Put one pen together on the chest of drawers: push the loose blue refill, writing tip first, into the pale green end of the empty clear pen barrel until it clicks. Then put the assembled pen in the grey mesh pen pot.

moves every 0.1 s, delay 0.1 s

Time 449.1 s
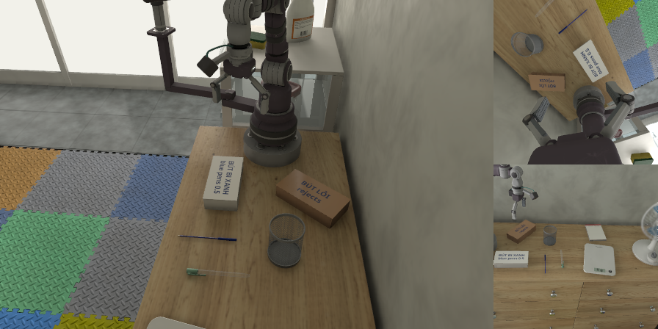C541 R497597406500600500409500541092e515557449

hold
R499502498500502500500
R499506495499504499500
R498513489498508499500
R497521483497512498460
R495528477495518498460
R493535472494522497460
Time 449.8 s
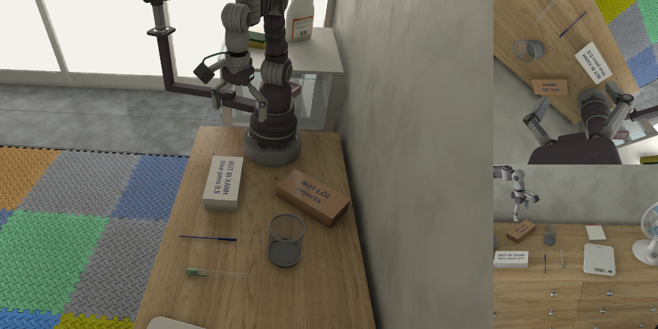C541 R496601402501600498412502548089e513558447

R492539468493525496460
R492541465493526496460
R492542465493527496460
R492542464493527496464
R492543465493527496500
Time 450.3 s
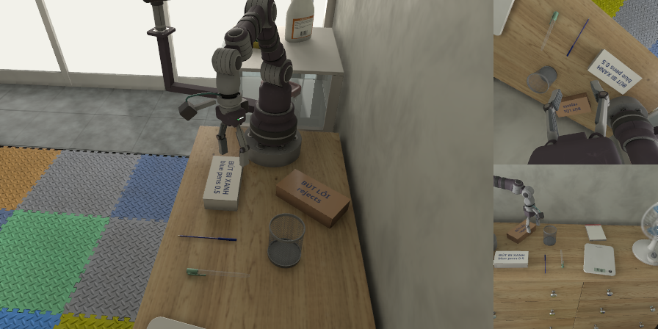C541 R493617389504599489434511575047e507563439

R492543464493527496500
R492543464492527497500
R492542464492527497500
R492542465493527497500
R492542465493527496500
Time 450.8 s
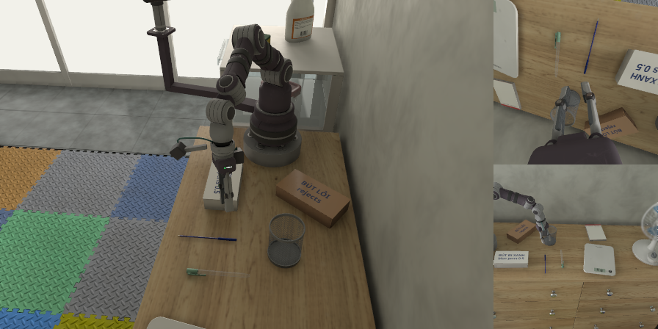C541 R490635374503597478469522592020e501574428

R493539468493525496500
R494534471494522497500
R495527478495517498500
R496519484497513499500
R497512490
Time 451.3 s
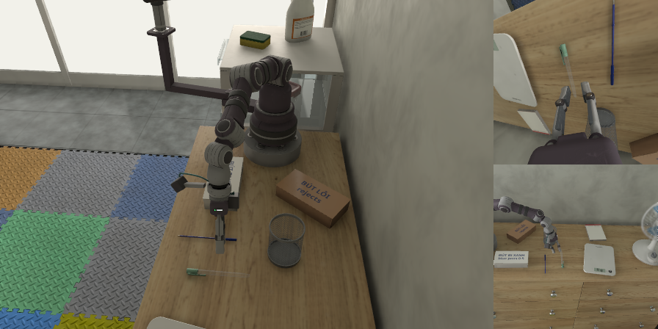C541 R487651361499595469503531595020e500590419

R499505495499504500500
R500502498499501500500
hold
hold
hold
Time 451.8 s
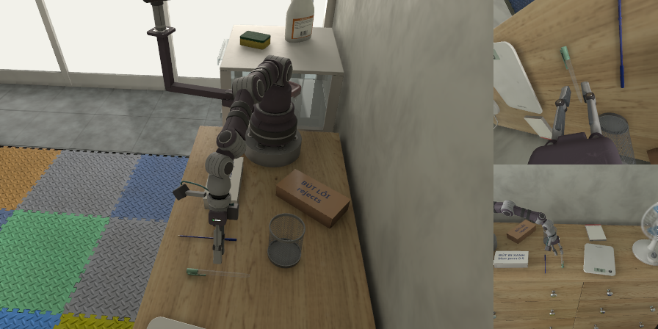C541 R486654359497595468509532594020e501594417

R499504497499500500493
R498509495498499500500
R498515493
R499517493
R499516494499500500500
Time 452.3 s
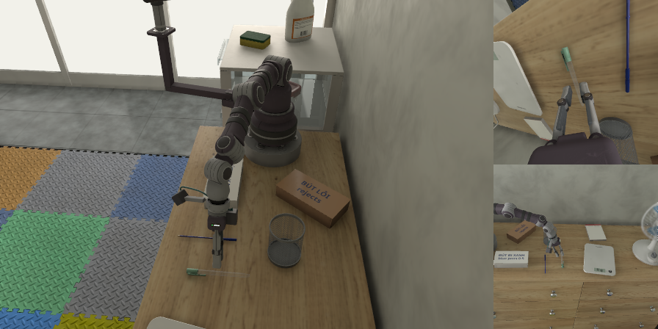C541 R486657357497594466509534594013e501597416

R499513495
R500509496
R500506497
R500504499
R500502501501500500500
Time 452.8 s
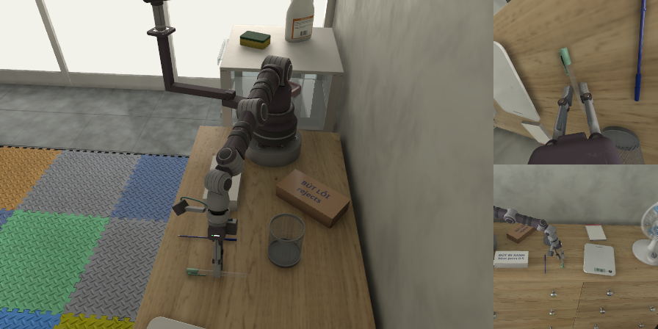C541 R486662356497594465509535593013e503607415

R500501504503500500500
R501501507505500500500
R501501509506500500500
R501502510507500499500
R501502510507500499500
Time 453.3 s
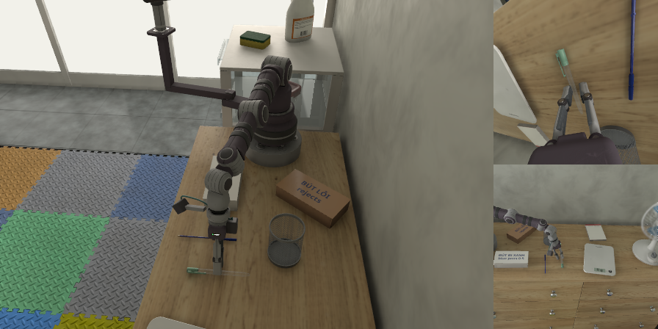C541 R486661357497595470509530595014e504608415

R501503509
R501504507504500500500
R501504504502500500494
hold
hold
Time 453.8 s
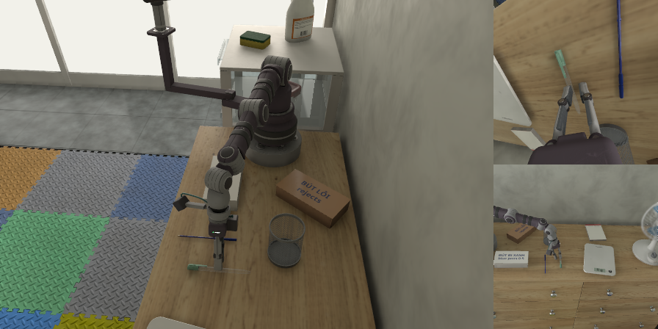C541 R486661360497597475509525596013e504607415

R500504501501500499500
R500503502
R501501502501499499500
R501497504502498500500
R501492505502496500500
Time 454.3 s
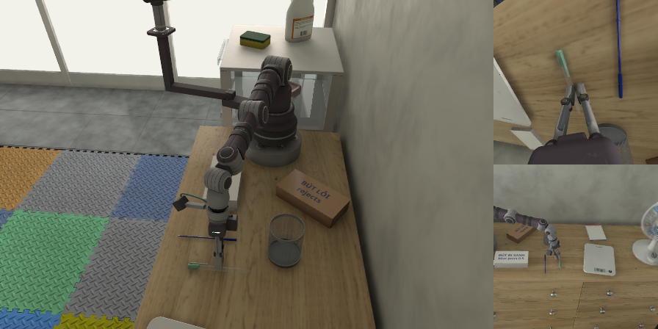C541 R486661360498597476508524597005e504608415

R501488505503495500500
R500488505502495500500
R500490504502496500500
hold
hold
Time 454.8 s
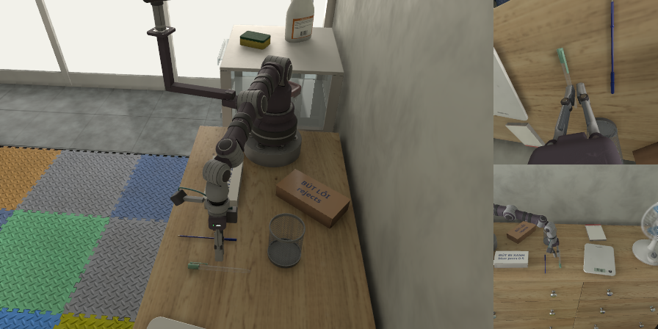C541 R486657362499598479502521598005e503602415

hold
hold
R501501497498502500512
R502501494495504500500
R503503491493506500500
R503504491493506500500
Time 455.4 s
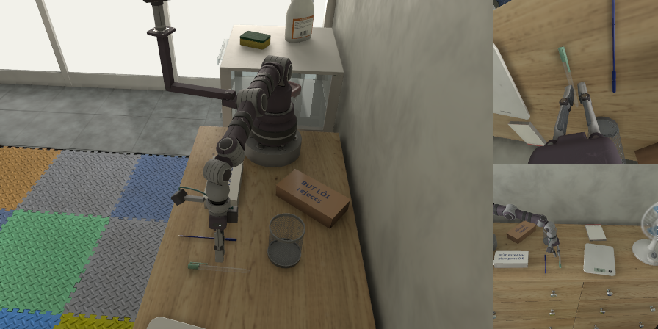C541 R487657361499597476505524597012e503601415

R502506492
R501508495497502500500
R500509496
R499509497
R499508497
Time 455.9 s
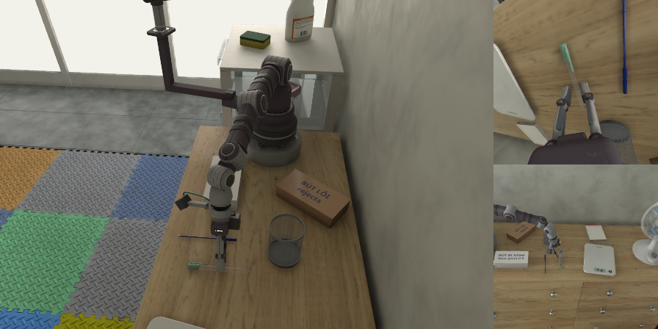C541 R487660358498596471509529595017e503602415

R500506498
hold
hold
hold
R500502500500500500500
hold
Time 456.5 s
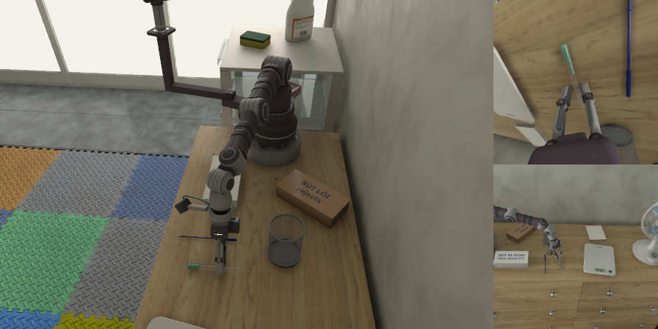C541 R487662358497596471509529595017e504606415

hold
hold
R500502500500500500490
hold
hold
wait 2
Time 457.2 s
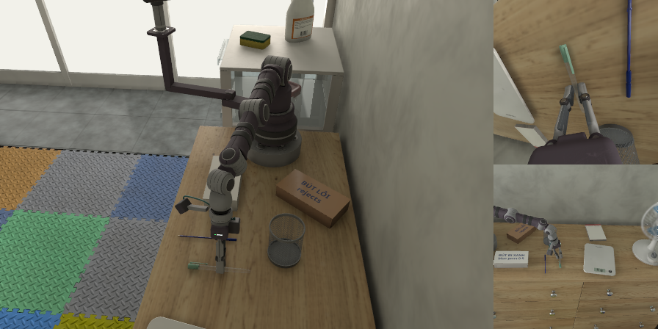C541 R487662358497596471509529595008e504607415

hold
R500499500
R501496502501499500500
R501492504502497500500
R501487506503495500500
R500486506504495500500
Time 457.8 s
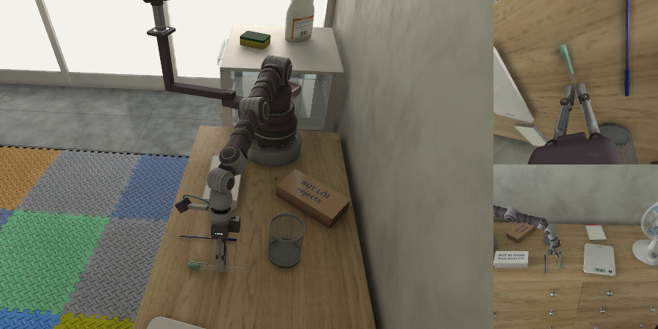C541 R487661358498596472508528596007e504605415

R500487505503496500500
R500491503502497500500
hold
hold
hold
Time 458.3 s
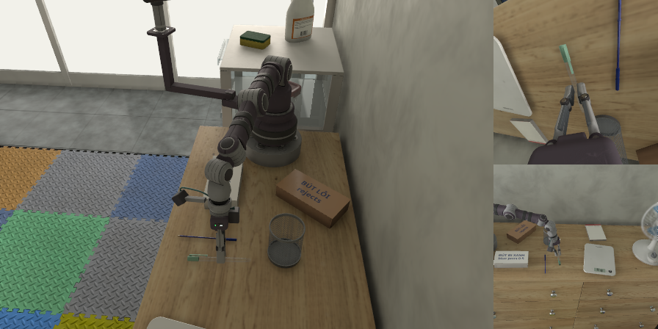C541 R487656360499597475502525597007e503601415

hold
R500500502501496501500
R499500504502491502500
R498500507503484504500
R496500509504476506500
R495501512505468508500
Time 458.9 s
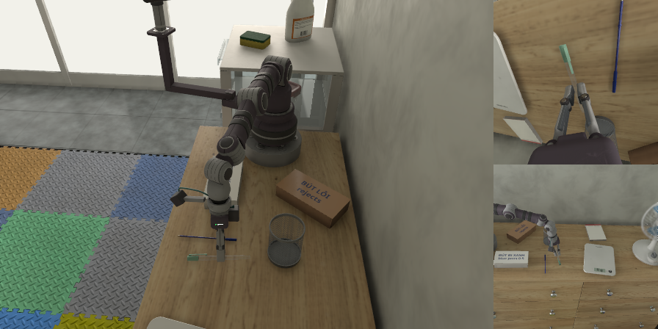C541 R487656361499597477493523597007e503600415

R494501515506462510500
R494501517506458510500
R493500517506456509500
R493500516506455508500
R493501515507455506500
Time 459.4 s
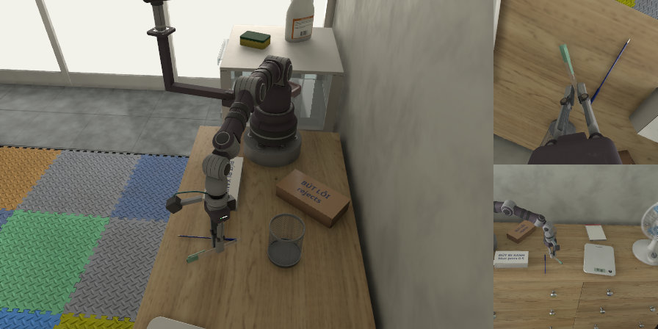C541 R485656367497599484441511580007e502594417

R493501515507454505500
R493501515507454504500
R493501515507454503500
R493501515507454502500
R493501515506454502500
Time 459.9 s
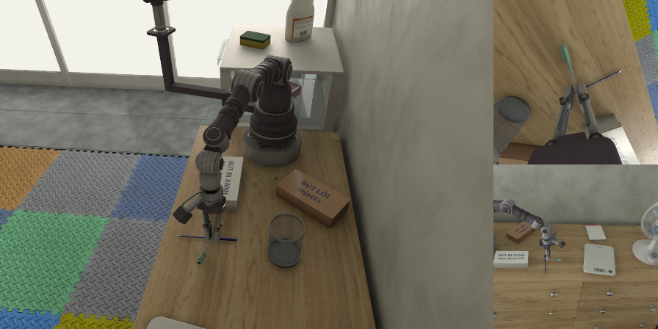C541 R482657373498600492403500526007e501592418

R493501515505454501500
R493501515504454501500
R493501515503454500500e497501501
R494501515503454500500e498502500
R495502515502454500500
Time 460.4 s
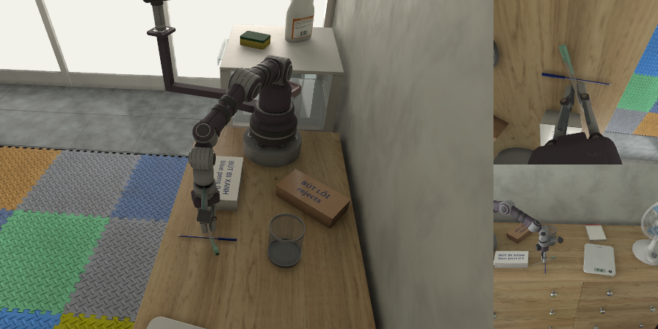C541 R478657380499600498409498460007e499592419

R496502514502454500500
R496502513501454500500
R496502512501455500500
R496503511500457500500
R497502509500462500500
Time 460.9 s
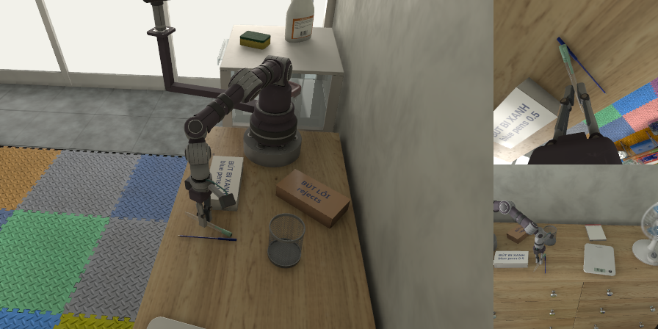C541 R476658386500600500454500411007e500592418

R498502508500469500500
R498503506500479500500
R499505504500487500500
R499506502500493500500
R500506501
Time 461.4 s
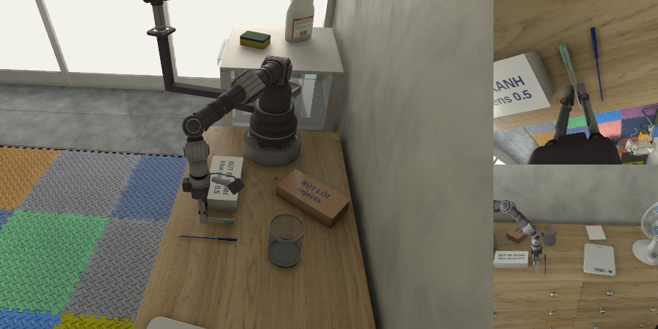C541 R475659389500600500495500400007e501593417

R500504500
R500503500500500500510
hold
hold
hold
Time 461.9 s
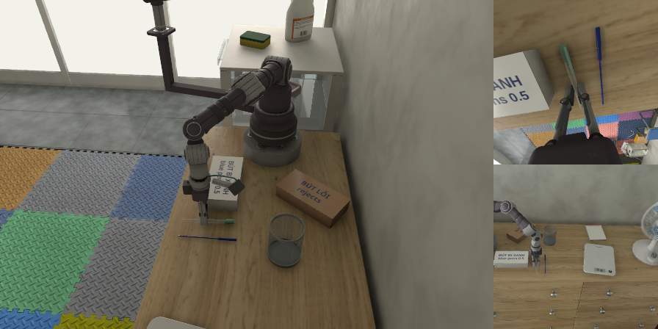C541 R475661389500600500498500400009e501594417

hold
hold
hold
hold
hold
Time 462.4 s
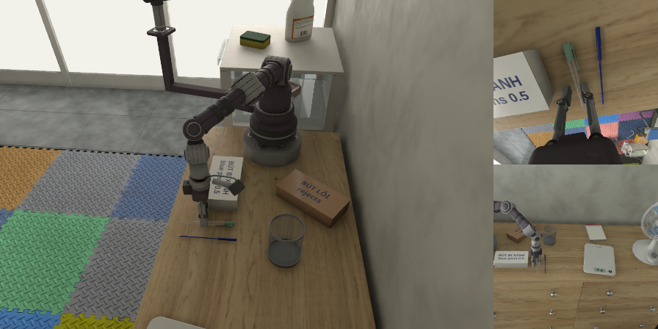C541 R475661389500600500497500400017e501594417

R500492499
R503484497
R516485488500501500500
R531491479500503500500
R543500472500504500500
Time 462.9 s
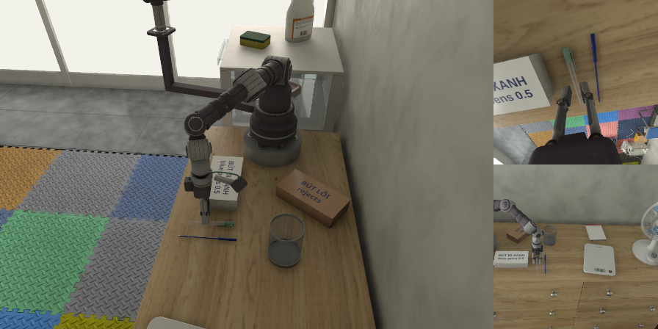C541 R478657387500600500497500400017e502592417

R546504470500505500500
R539506475500504500500
R529505481
R516503490500502499500
R508501495
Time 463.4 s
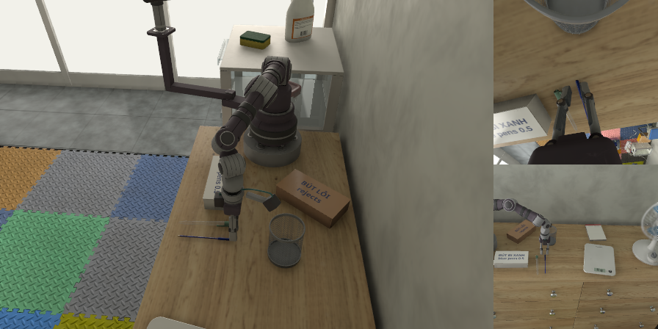C541 R494659376499600500491500400017e508594415

hold
hold
hold
R500504500
R500507500
R500510500
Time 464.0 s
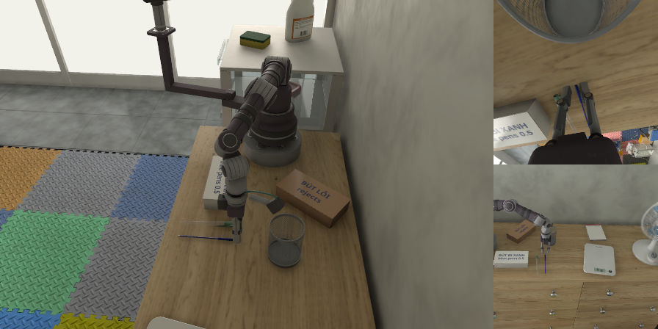C541 R495659376500600500490500400017e508595415

R500510500
R500508500
R500505500
hold
hold
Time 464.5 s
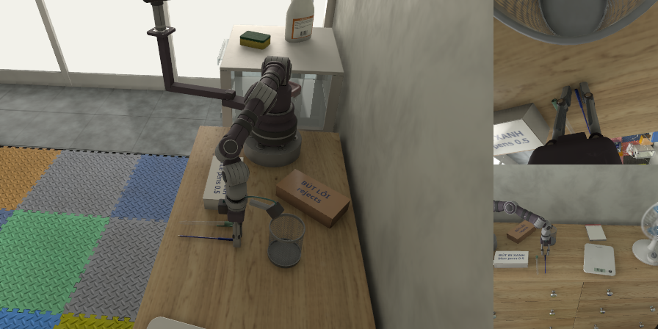C541 R495663376500600500491500400017e508598414

hold
R500501500500500500483
hold
hold
hold
hold
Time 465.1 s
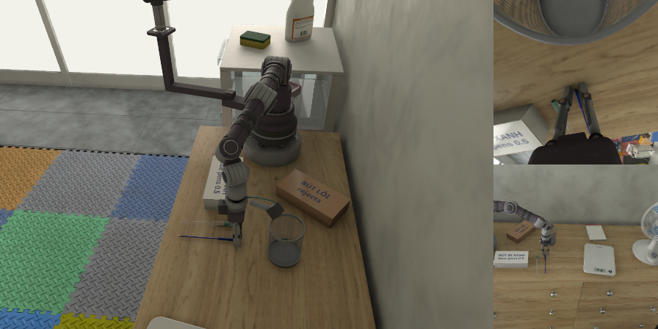C541 R495663375500600500491500400008e508598414

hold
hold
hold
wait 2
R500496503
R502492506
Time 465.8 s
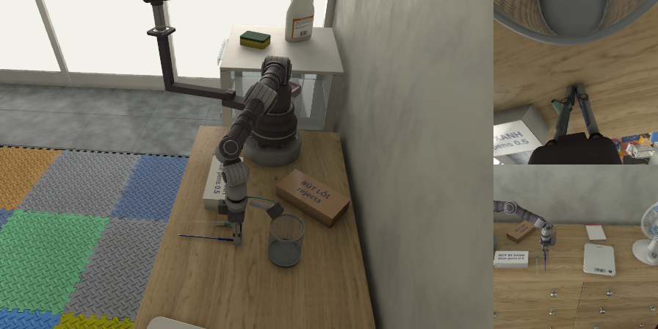C541 R495663375500600500491500400005e508598414

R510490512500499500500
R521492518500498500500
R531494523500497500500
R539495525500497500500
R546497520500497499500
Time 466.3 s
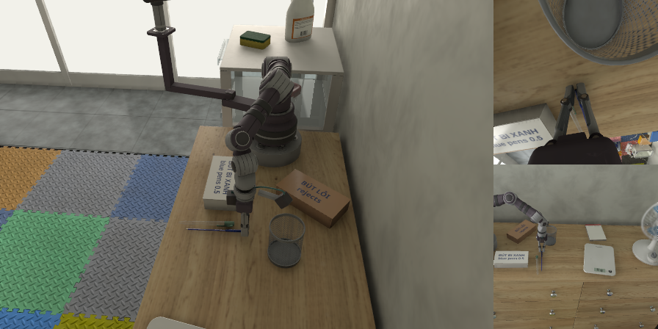C541 R501660381500600500493500400006e518590415

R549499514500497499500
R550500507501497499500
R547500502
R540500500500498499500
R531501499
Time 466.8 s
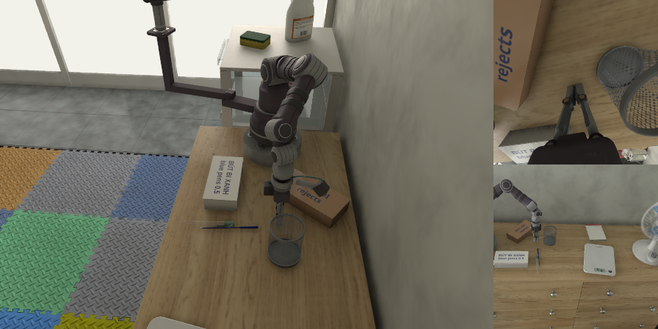C541 R521659386501600500497500400000e533584419

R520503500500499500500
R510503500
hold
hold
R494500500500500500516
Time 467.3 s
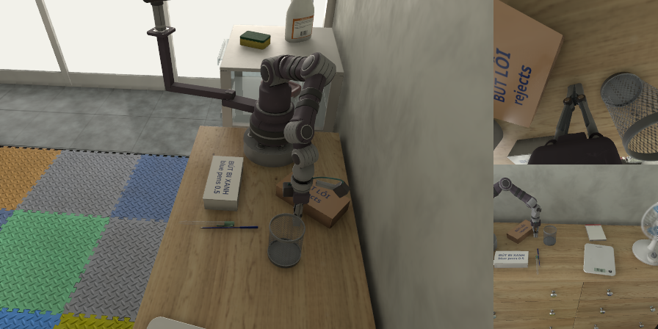C541 R529660386501600500498500400000e537584420

R487501499
R477501499500499500500
R468502498
R462502498500498500500
R460502498
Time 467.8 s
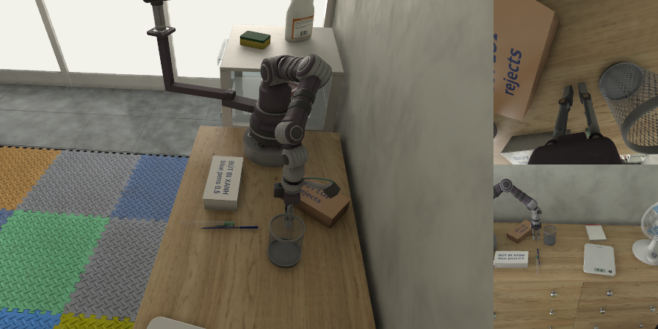C541 R523660386501600500499500400015e534585419

R464502498500499501500
R472502499500499501500
R481503499
R489504499
R494505500
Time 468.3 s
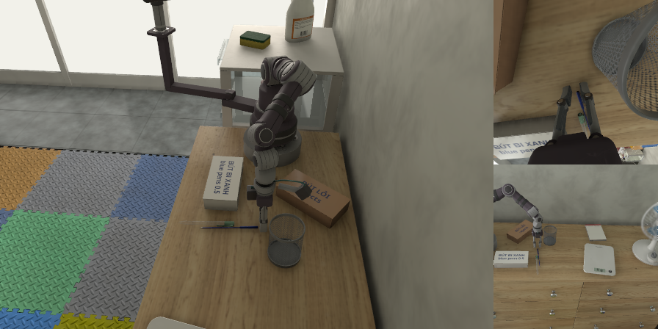C541 R509661385500600500501500400016e526587416

R497505500
R498504500
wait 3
R499501500
R498500500500500500492
R498500500500500500492
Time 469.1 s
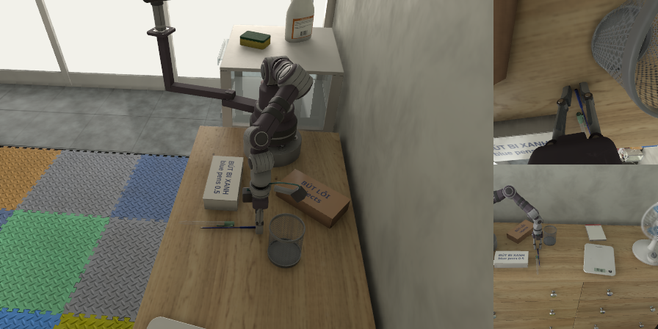C541 R508663385500600500501500400016e525588415

R499501500500500500484
hold
hold
hold
hold
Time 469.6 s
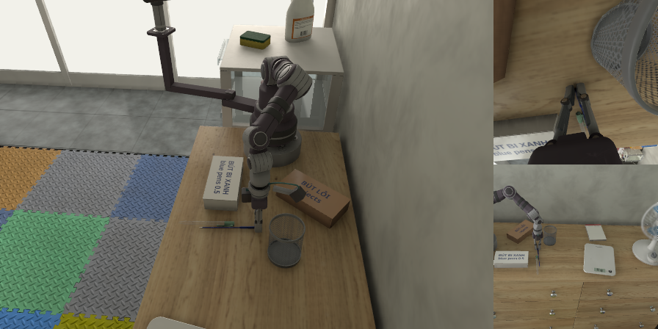C541 R507663385500600500501500400005e525588415

hold
R502499499500498500500
R504498499500496500500
R512497500500494500500
R520498502500494500500
R527499504500494500500
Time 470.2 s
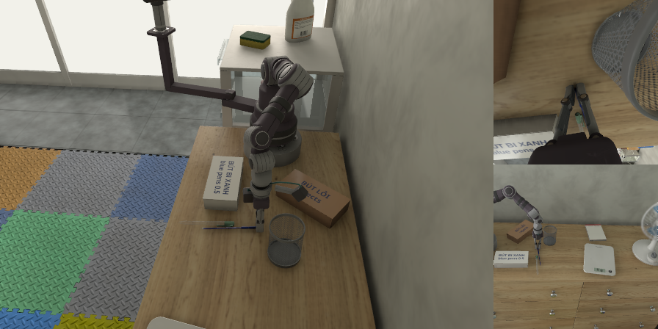C541 R508662385500600500505500400005e526588415

R531499505
R533499504
R534500502
R531500501500501499500
R526500501500502499500
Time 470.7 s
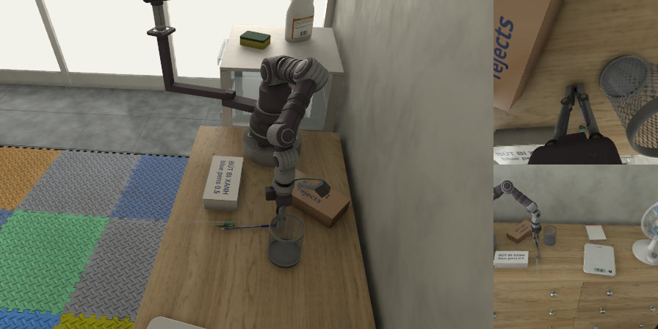C541 R521662386500600500510500400005e534586418

R519500500500504499500
R512500500500505500500
R505500500500506500500
R501500500500506500500
R500500500500505499500
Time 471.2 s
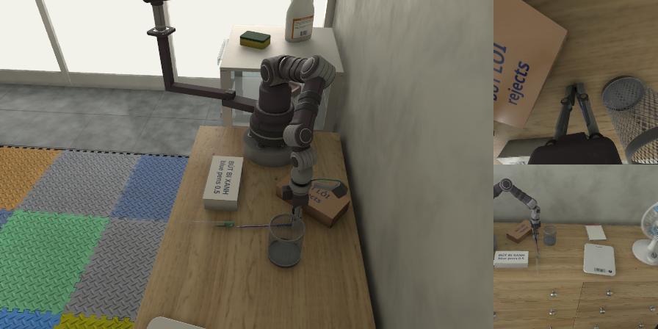C541 R529662386500600500504500400005e537585420

R500500500500504500500
R500500500500503500500
hold
hold
hold
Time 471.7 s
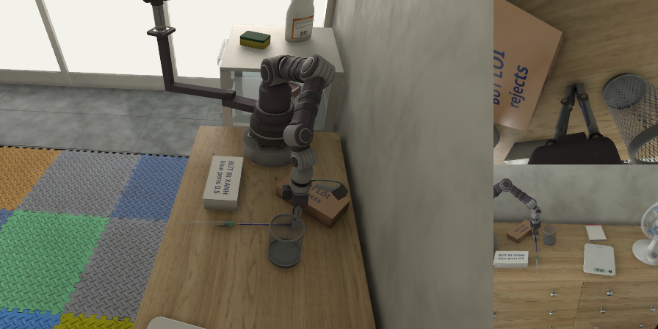C541 R529662386501600500498500400005e537585420

R499500500
R498500500500501500500
R496500500
R494500500
R490500500
R487500500
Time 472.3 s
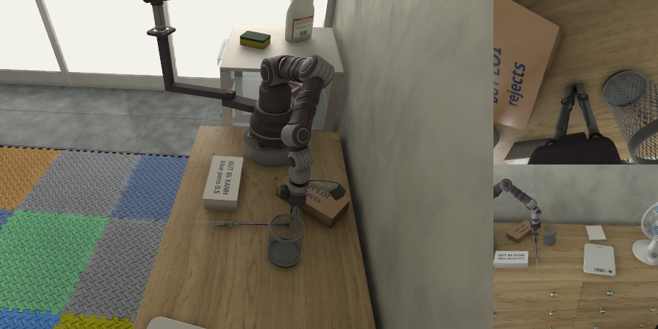C541 R527662386501600500497500400005e536585419

R484500500
R482500501
R479500501
R478500501
R477500501
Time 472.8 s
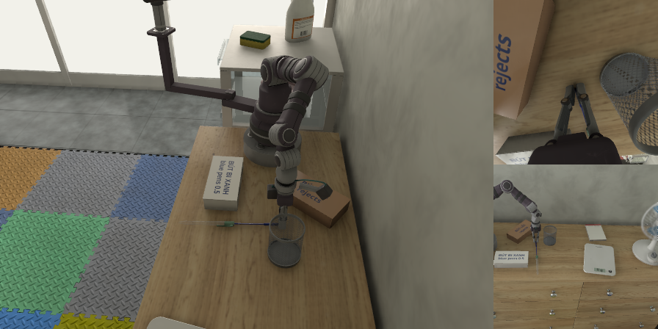C541 R520662386501600500497500400005e533585418

R477500501
R477500500
R477500500
R480500500
R483500501
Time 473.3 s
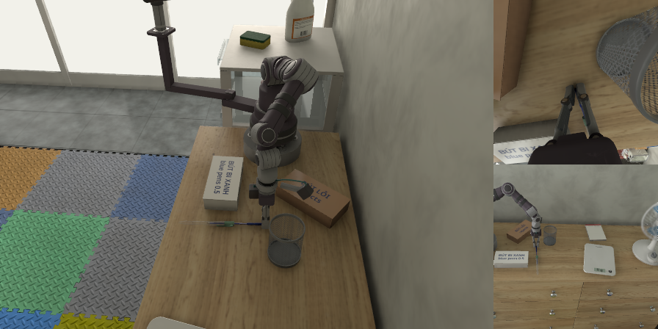C541 R510662387501600500497500400005e528586417

R488500501
R491501500
hold
R498500500
hold
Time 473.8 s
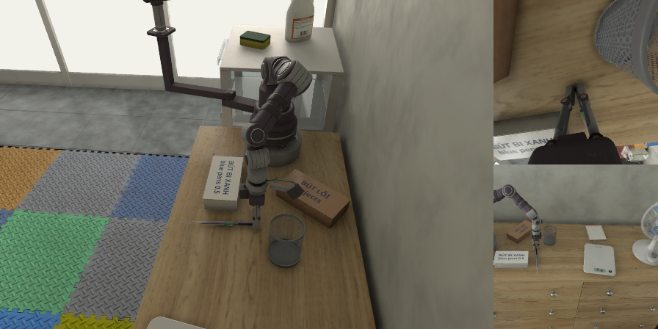C541 R506662387501600500497500400005e525587416

hold
R500500500
hold
R499500500
R497500500
R494500500
R491500500
R488500501
R486500501
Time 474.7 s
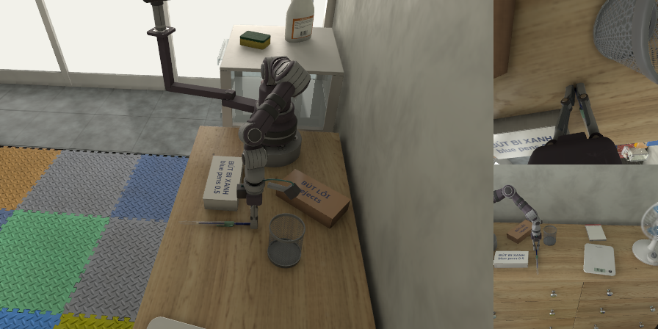C541 R504662387501600500497500400005e523587416

R485500501
R485500500
R487500500
R489501500
R492500500
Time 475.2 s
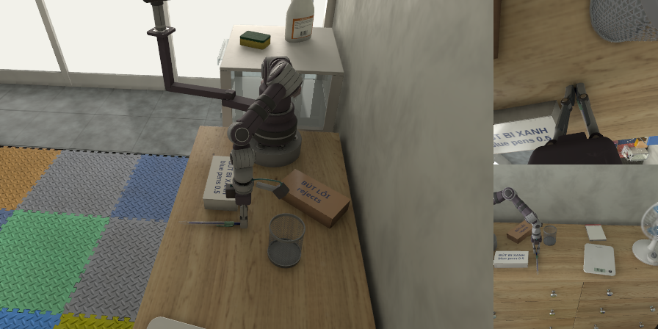C541 R498662387501600500497500400005e519588415

R495500500
R497500500
hold
hold
hold
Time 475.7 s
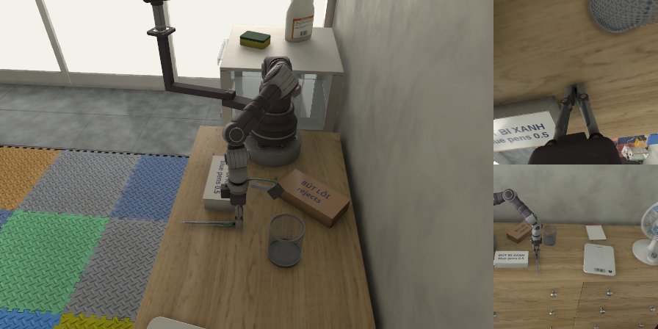C541 R496662387501600500497500400005e518588415

R500498499500501499500
R499496498499502497500
R499493496498503494500
R498490495497504491500
R497486492495506488500
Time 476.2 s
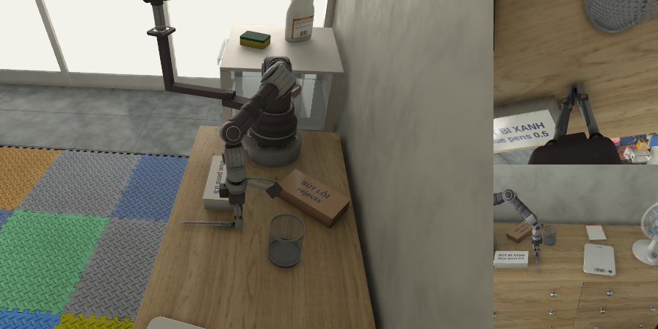C541 R496661386504600499496499400005e516588415

R496483490494508486500
R494480489493509484500
R493479489492509484500
R492479489492509484500
R492480489491509484500
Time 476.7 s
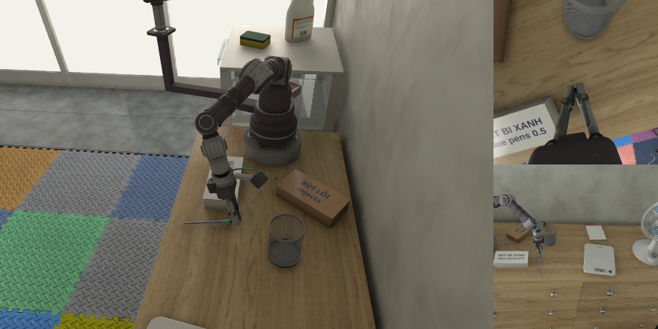C541 R494654383523597489484493402005e504587418

R491481490491509484500
R490481491490509485500
R489481491490510485500
R488482492490510485500
R487483493490510485500e475513519
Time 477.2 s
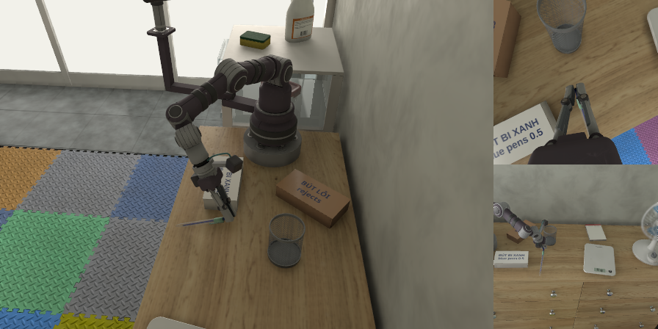C541 R490646378542587472468485406005e491590424

R486484495489510485500e478511519
R485485496489510485500e480510519
R485486497489510486500e483512518
R485486499489510486500
R484487500489511486500
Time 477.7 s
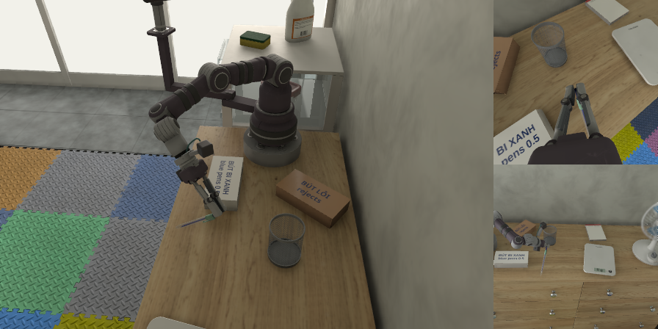C541 R484639376553570453451480415005e482595432

R483488502489511486500
R483489504489511486500
R482490506489511486500
R482491506489511486500
R482492507489511486500
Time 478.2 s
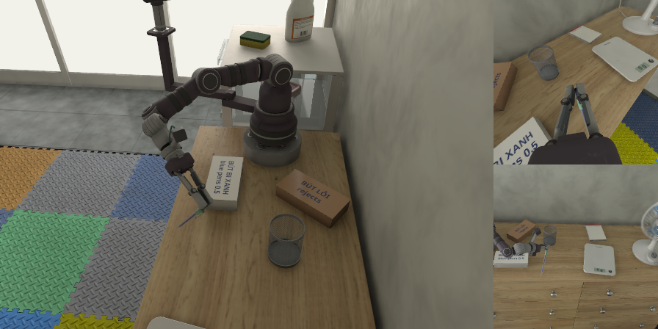C541 R477634377557550434434479427005e476601440

R482493508489511486500
R482494508489512486500
R482495509490512486500
R482496509490512486500
R482497509490512486500
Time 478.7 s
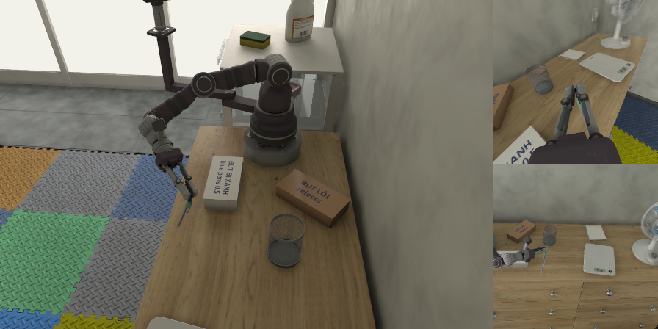C541 R470631381552527419419484443005e474607447

R482499509491511486500
R483500509492510487500
R486501508494509489500
R488502507496508491500
R492503505497505493500
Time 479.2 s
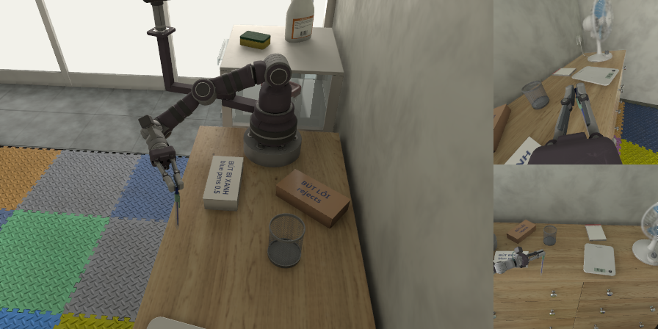C541 R462630384542505409409494458005e474615452

R495503503498503495500
hold
R499503500501501499500
R500503500
hold
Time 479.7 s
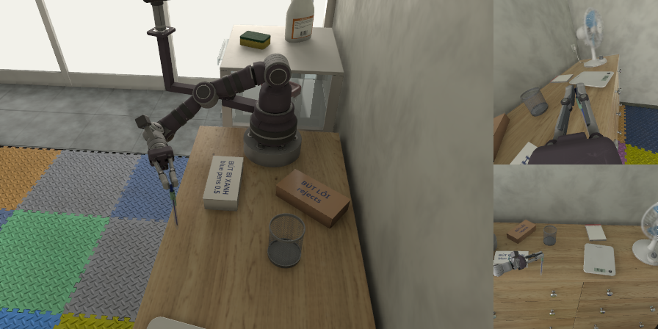C541 R460630386537499407407499463005e474618454

hold
hold
R500501499
R500500499
hold
R499499499
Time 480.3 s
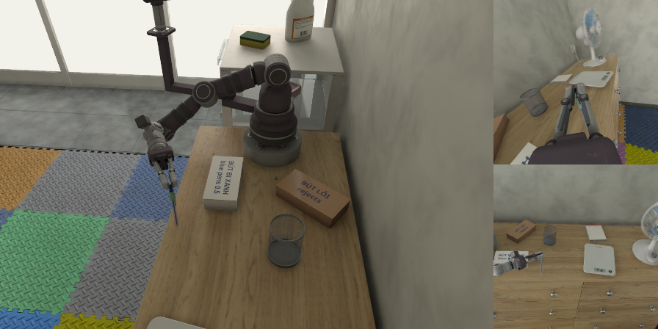C541 R460630386536499407407499464005e474617454

hold
hold
hold
hold
R500501499
R500502499
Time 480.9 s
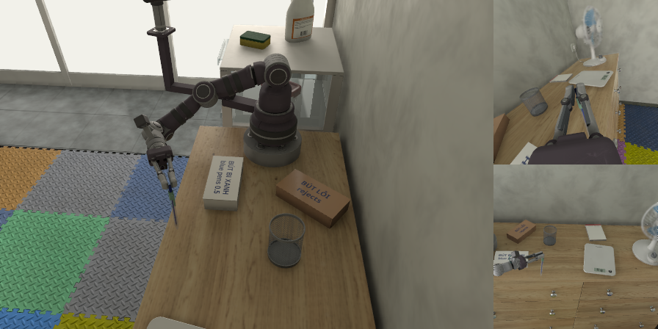C541 R460630385537500407407499463005e474617453

R500503500
R500503500
hold
hold
hold
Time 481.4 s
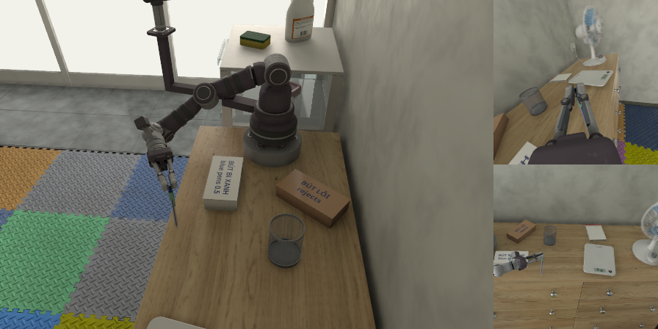C541 R460630385537500407407499463005e474618453

R500501500
R500502500
R500503500
R500504500
hold
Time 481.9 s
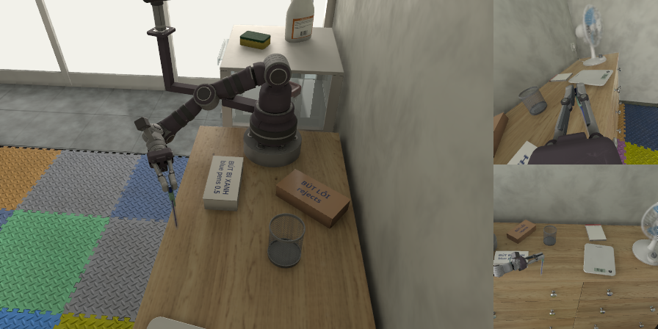C541 R460631385537500407407499463005e474619453

R500503501
R500503500
R500503500
R500502500
hold
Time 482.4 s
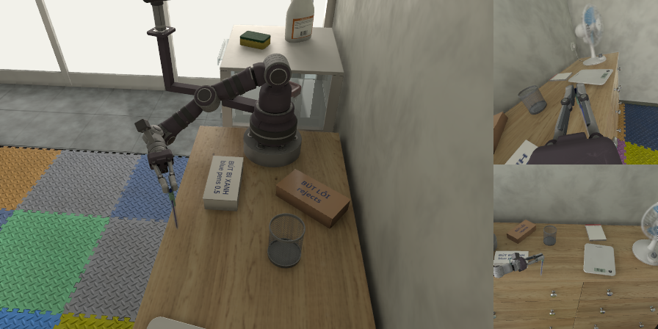C541 R459632385537500407407499463005e475620453

hold
R501496500500499500500
R502489499
R504479498500498500500
R507469497500497501500
R513461496501496501500
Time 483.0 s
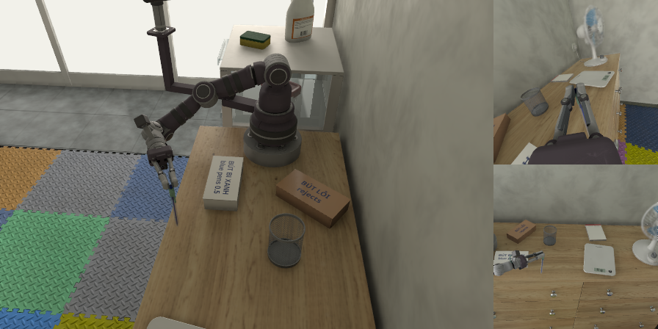C541 R460628385538500407407499462005e474617453

R521456493502494501500
R534460487502491501500
R547469482503488502500e506453492
R557478478503486502500
R562483477503486503500
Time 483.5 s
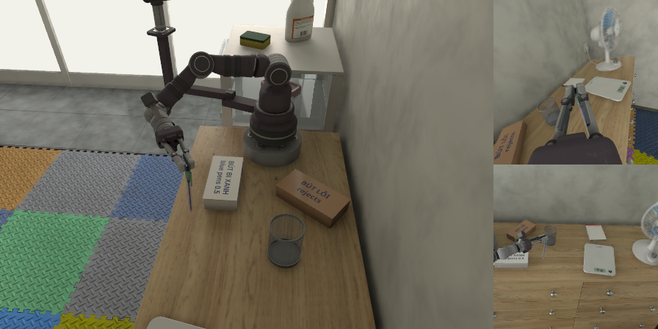C541 R473612380548504413413499452005e473597452

R564486476503485503500
R564487476503485503500
R564487476503485502500
R563488477504485502500
R561491479503486502500
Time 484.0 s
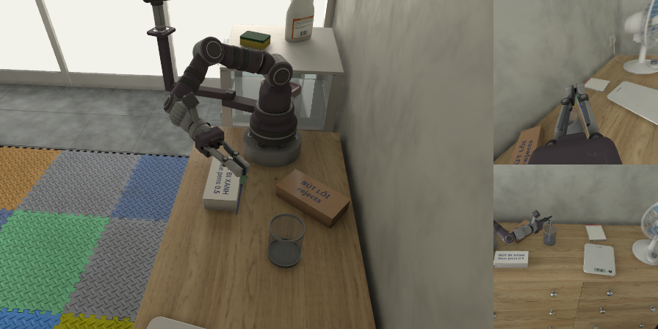C541 R499606370565510425425498434005e479585444

R557496483503488502500
R550501489502490502500
R541504494502492502500
R530505497501494501500
R521505498501496501500
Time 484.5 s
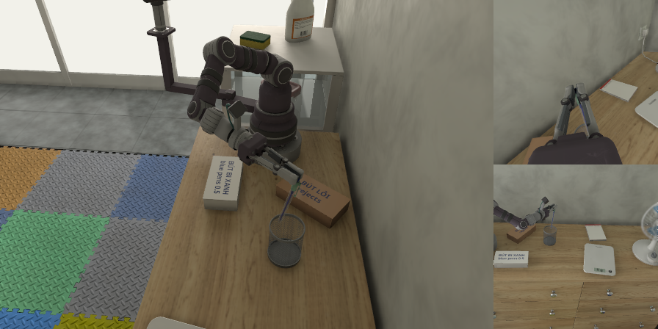C541 R521605364576515437436499423005e486581435

hold
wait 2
R501500500
hold
hold
R500505500
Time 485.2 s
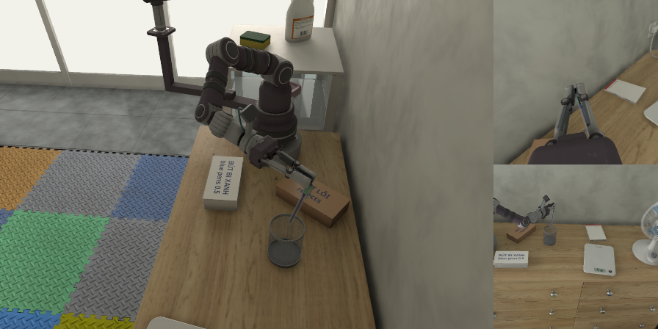C541 R525606363577516439438499422005e487581433

R499511500501500501500
R499520500502500503500
R499528501503500504500
R499536501504500505500
R499541501505500505500
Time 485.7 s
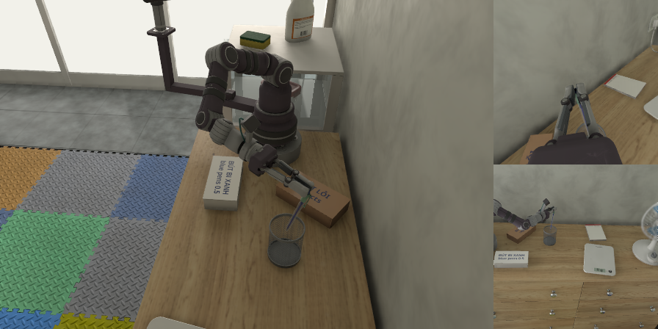C541 R525613364577519439438499422005e487583432

R500542500505500506500
R500539500505500506500
R501531499504500506500
R502523499504500505500
R503515498504500505500
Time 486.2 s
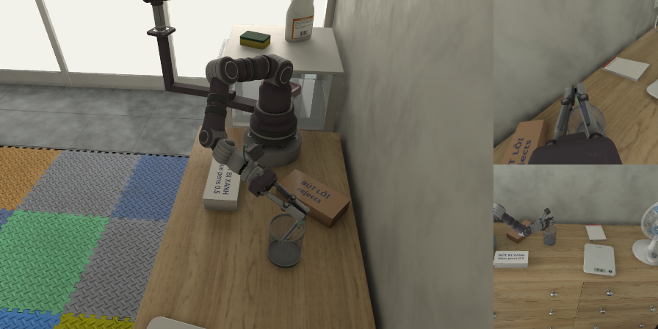C541 R525629364575529441438499421005e487589428

R503511497504500504500
R503508497503500504500
R504506497502500504500
hold
R501503499501500501500
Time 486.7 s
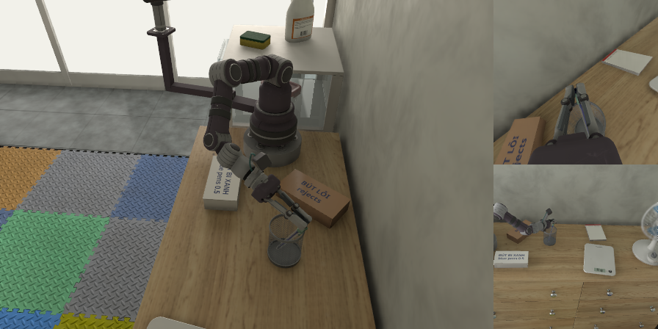C541 R526633362573536442438499421005e489590426

hold
hold
hold
R500501500500500500524
R500500500
hold
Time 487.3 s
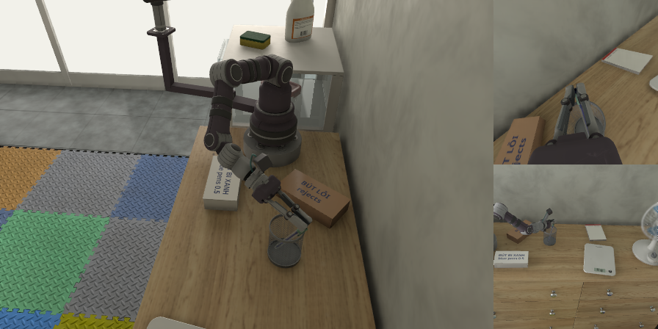C541 R526634362573537442438499421005e489590426

R500499500
R498496502
R494492505500500500539
R490485508
R485479512
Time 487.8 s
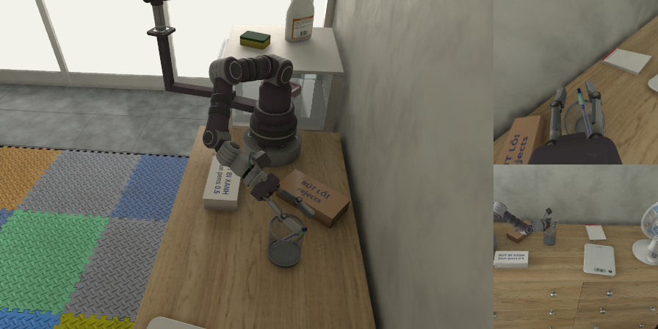C541 R525632363573537442438499421039e489589426

R482472514
R480468516
R481468515
R483472514
R487479510
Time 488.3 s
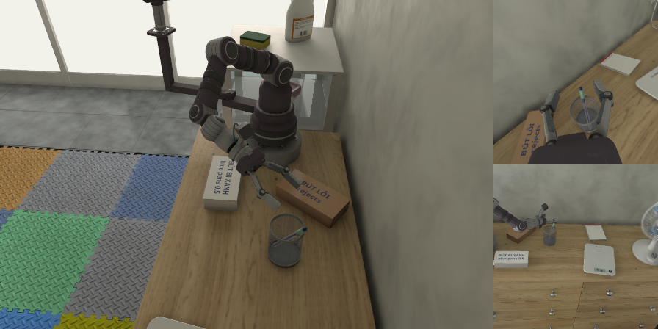C541 R518620369573537442438499421060e487580433

R491485507
hold
R498496502
hold
hold
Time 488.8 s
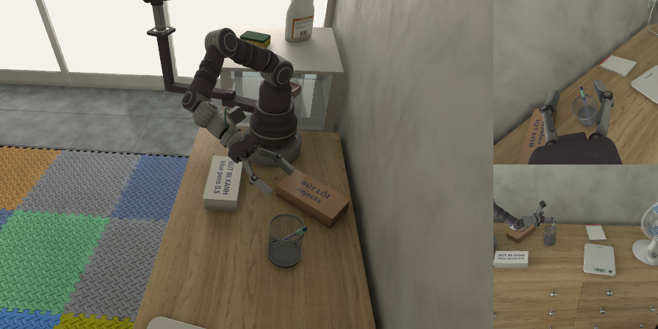C541 R515615372573537442438499421060e487577437

hold
hold
hold
hold
hold
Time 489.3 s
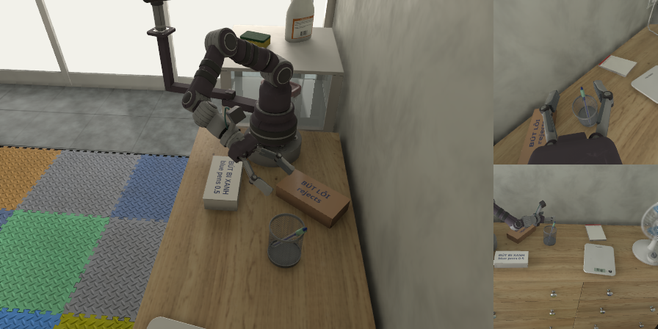C541 R515615372573537442438499421060e487577437

hold
hold
hold
hold
hold
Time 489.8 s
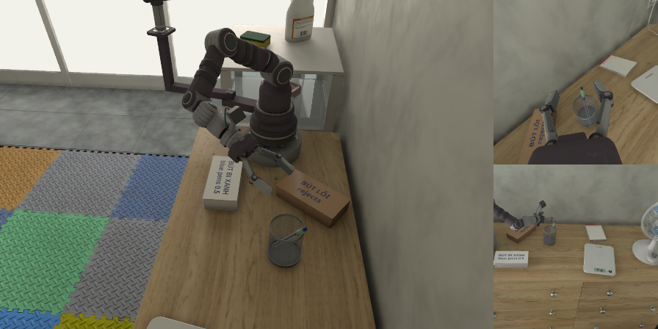C541 R515615372573537442438499421060e487577437

done
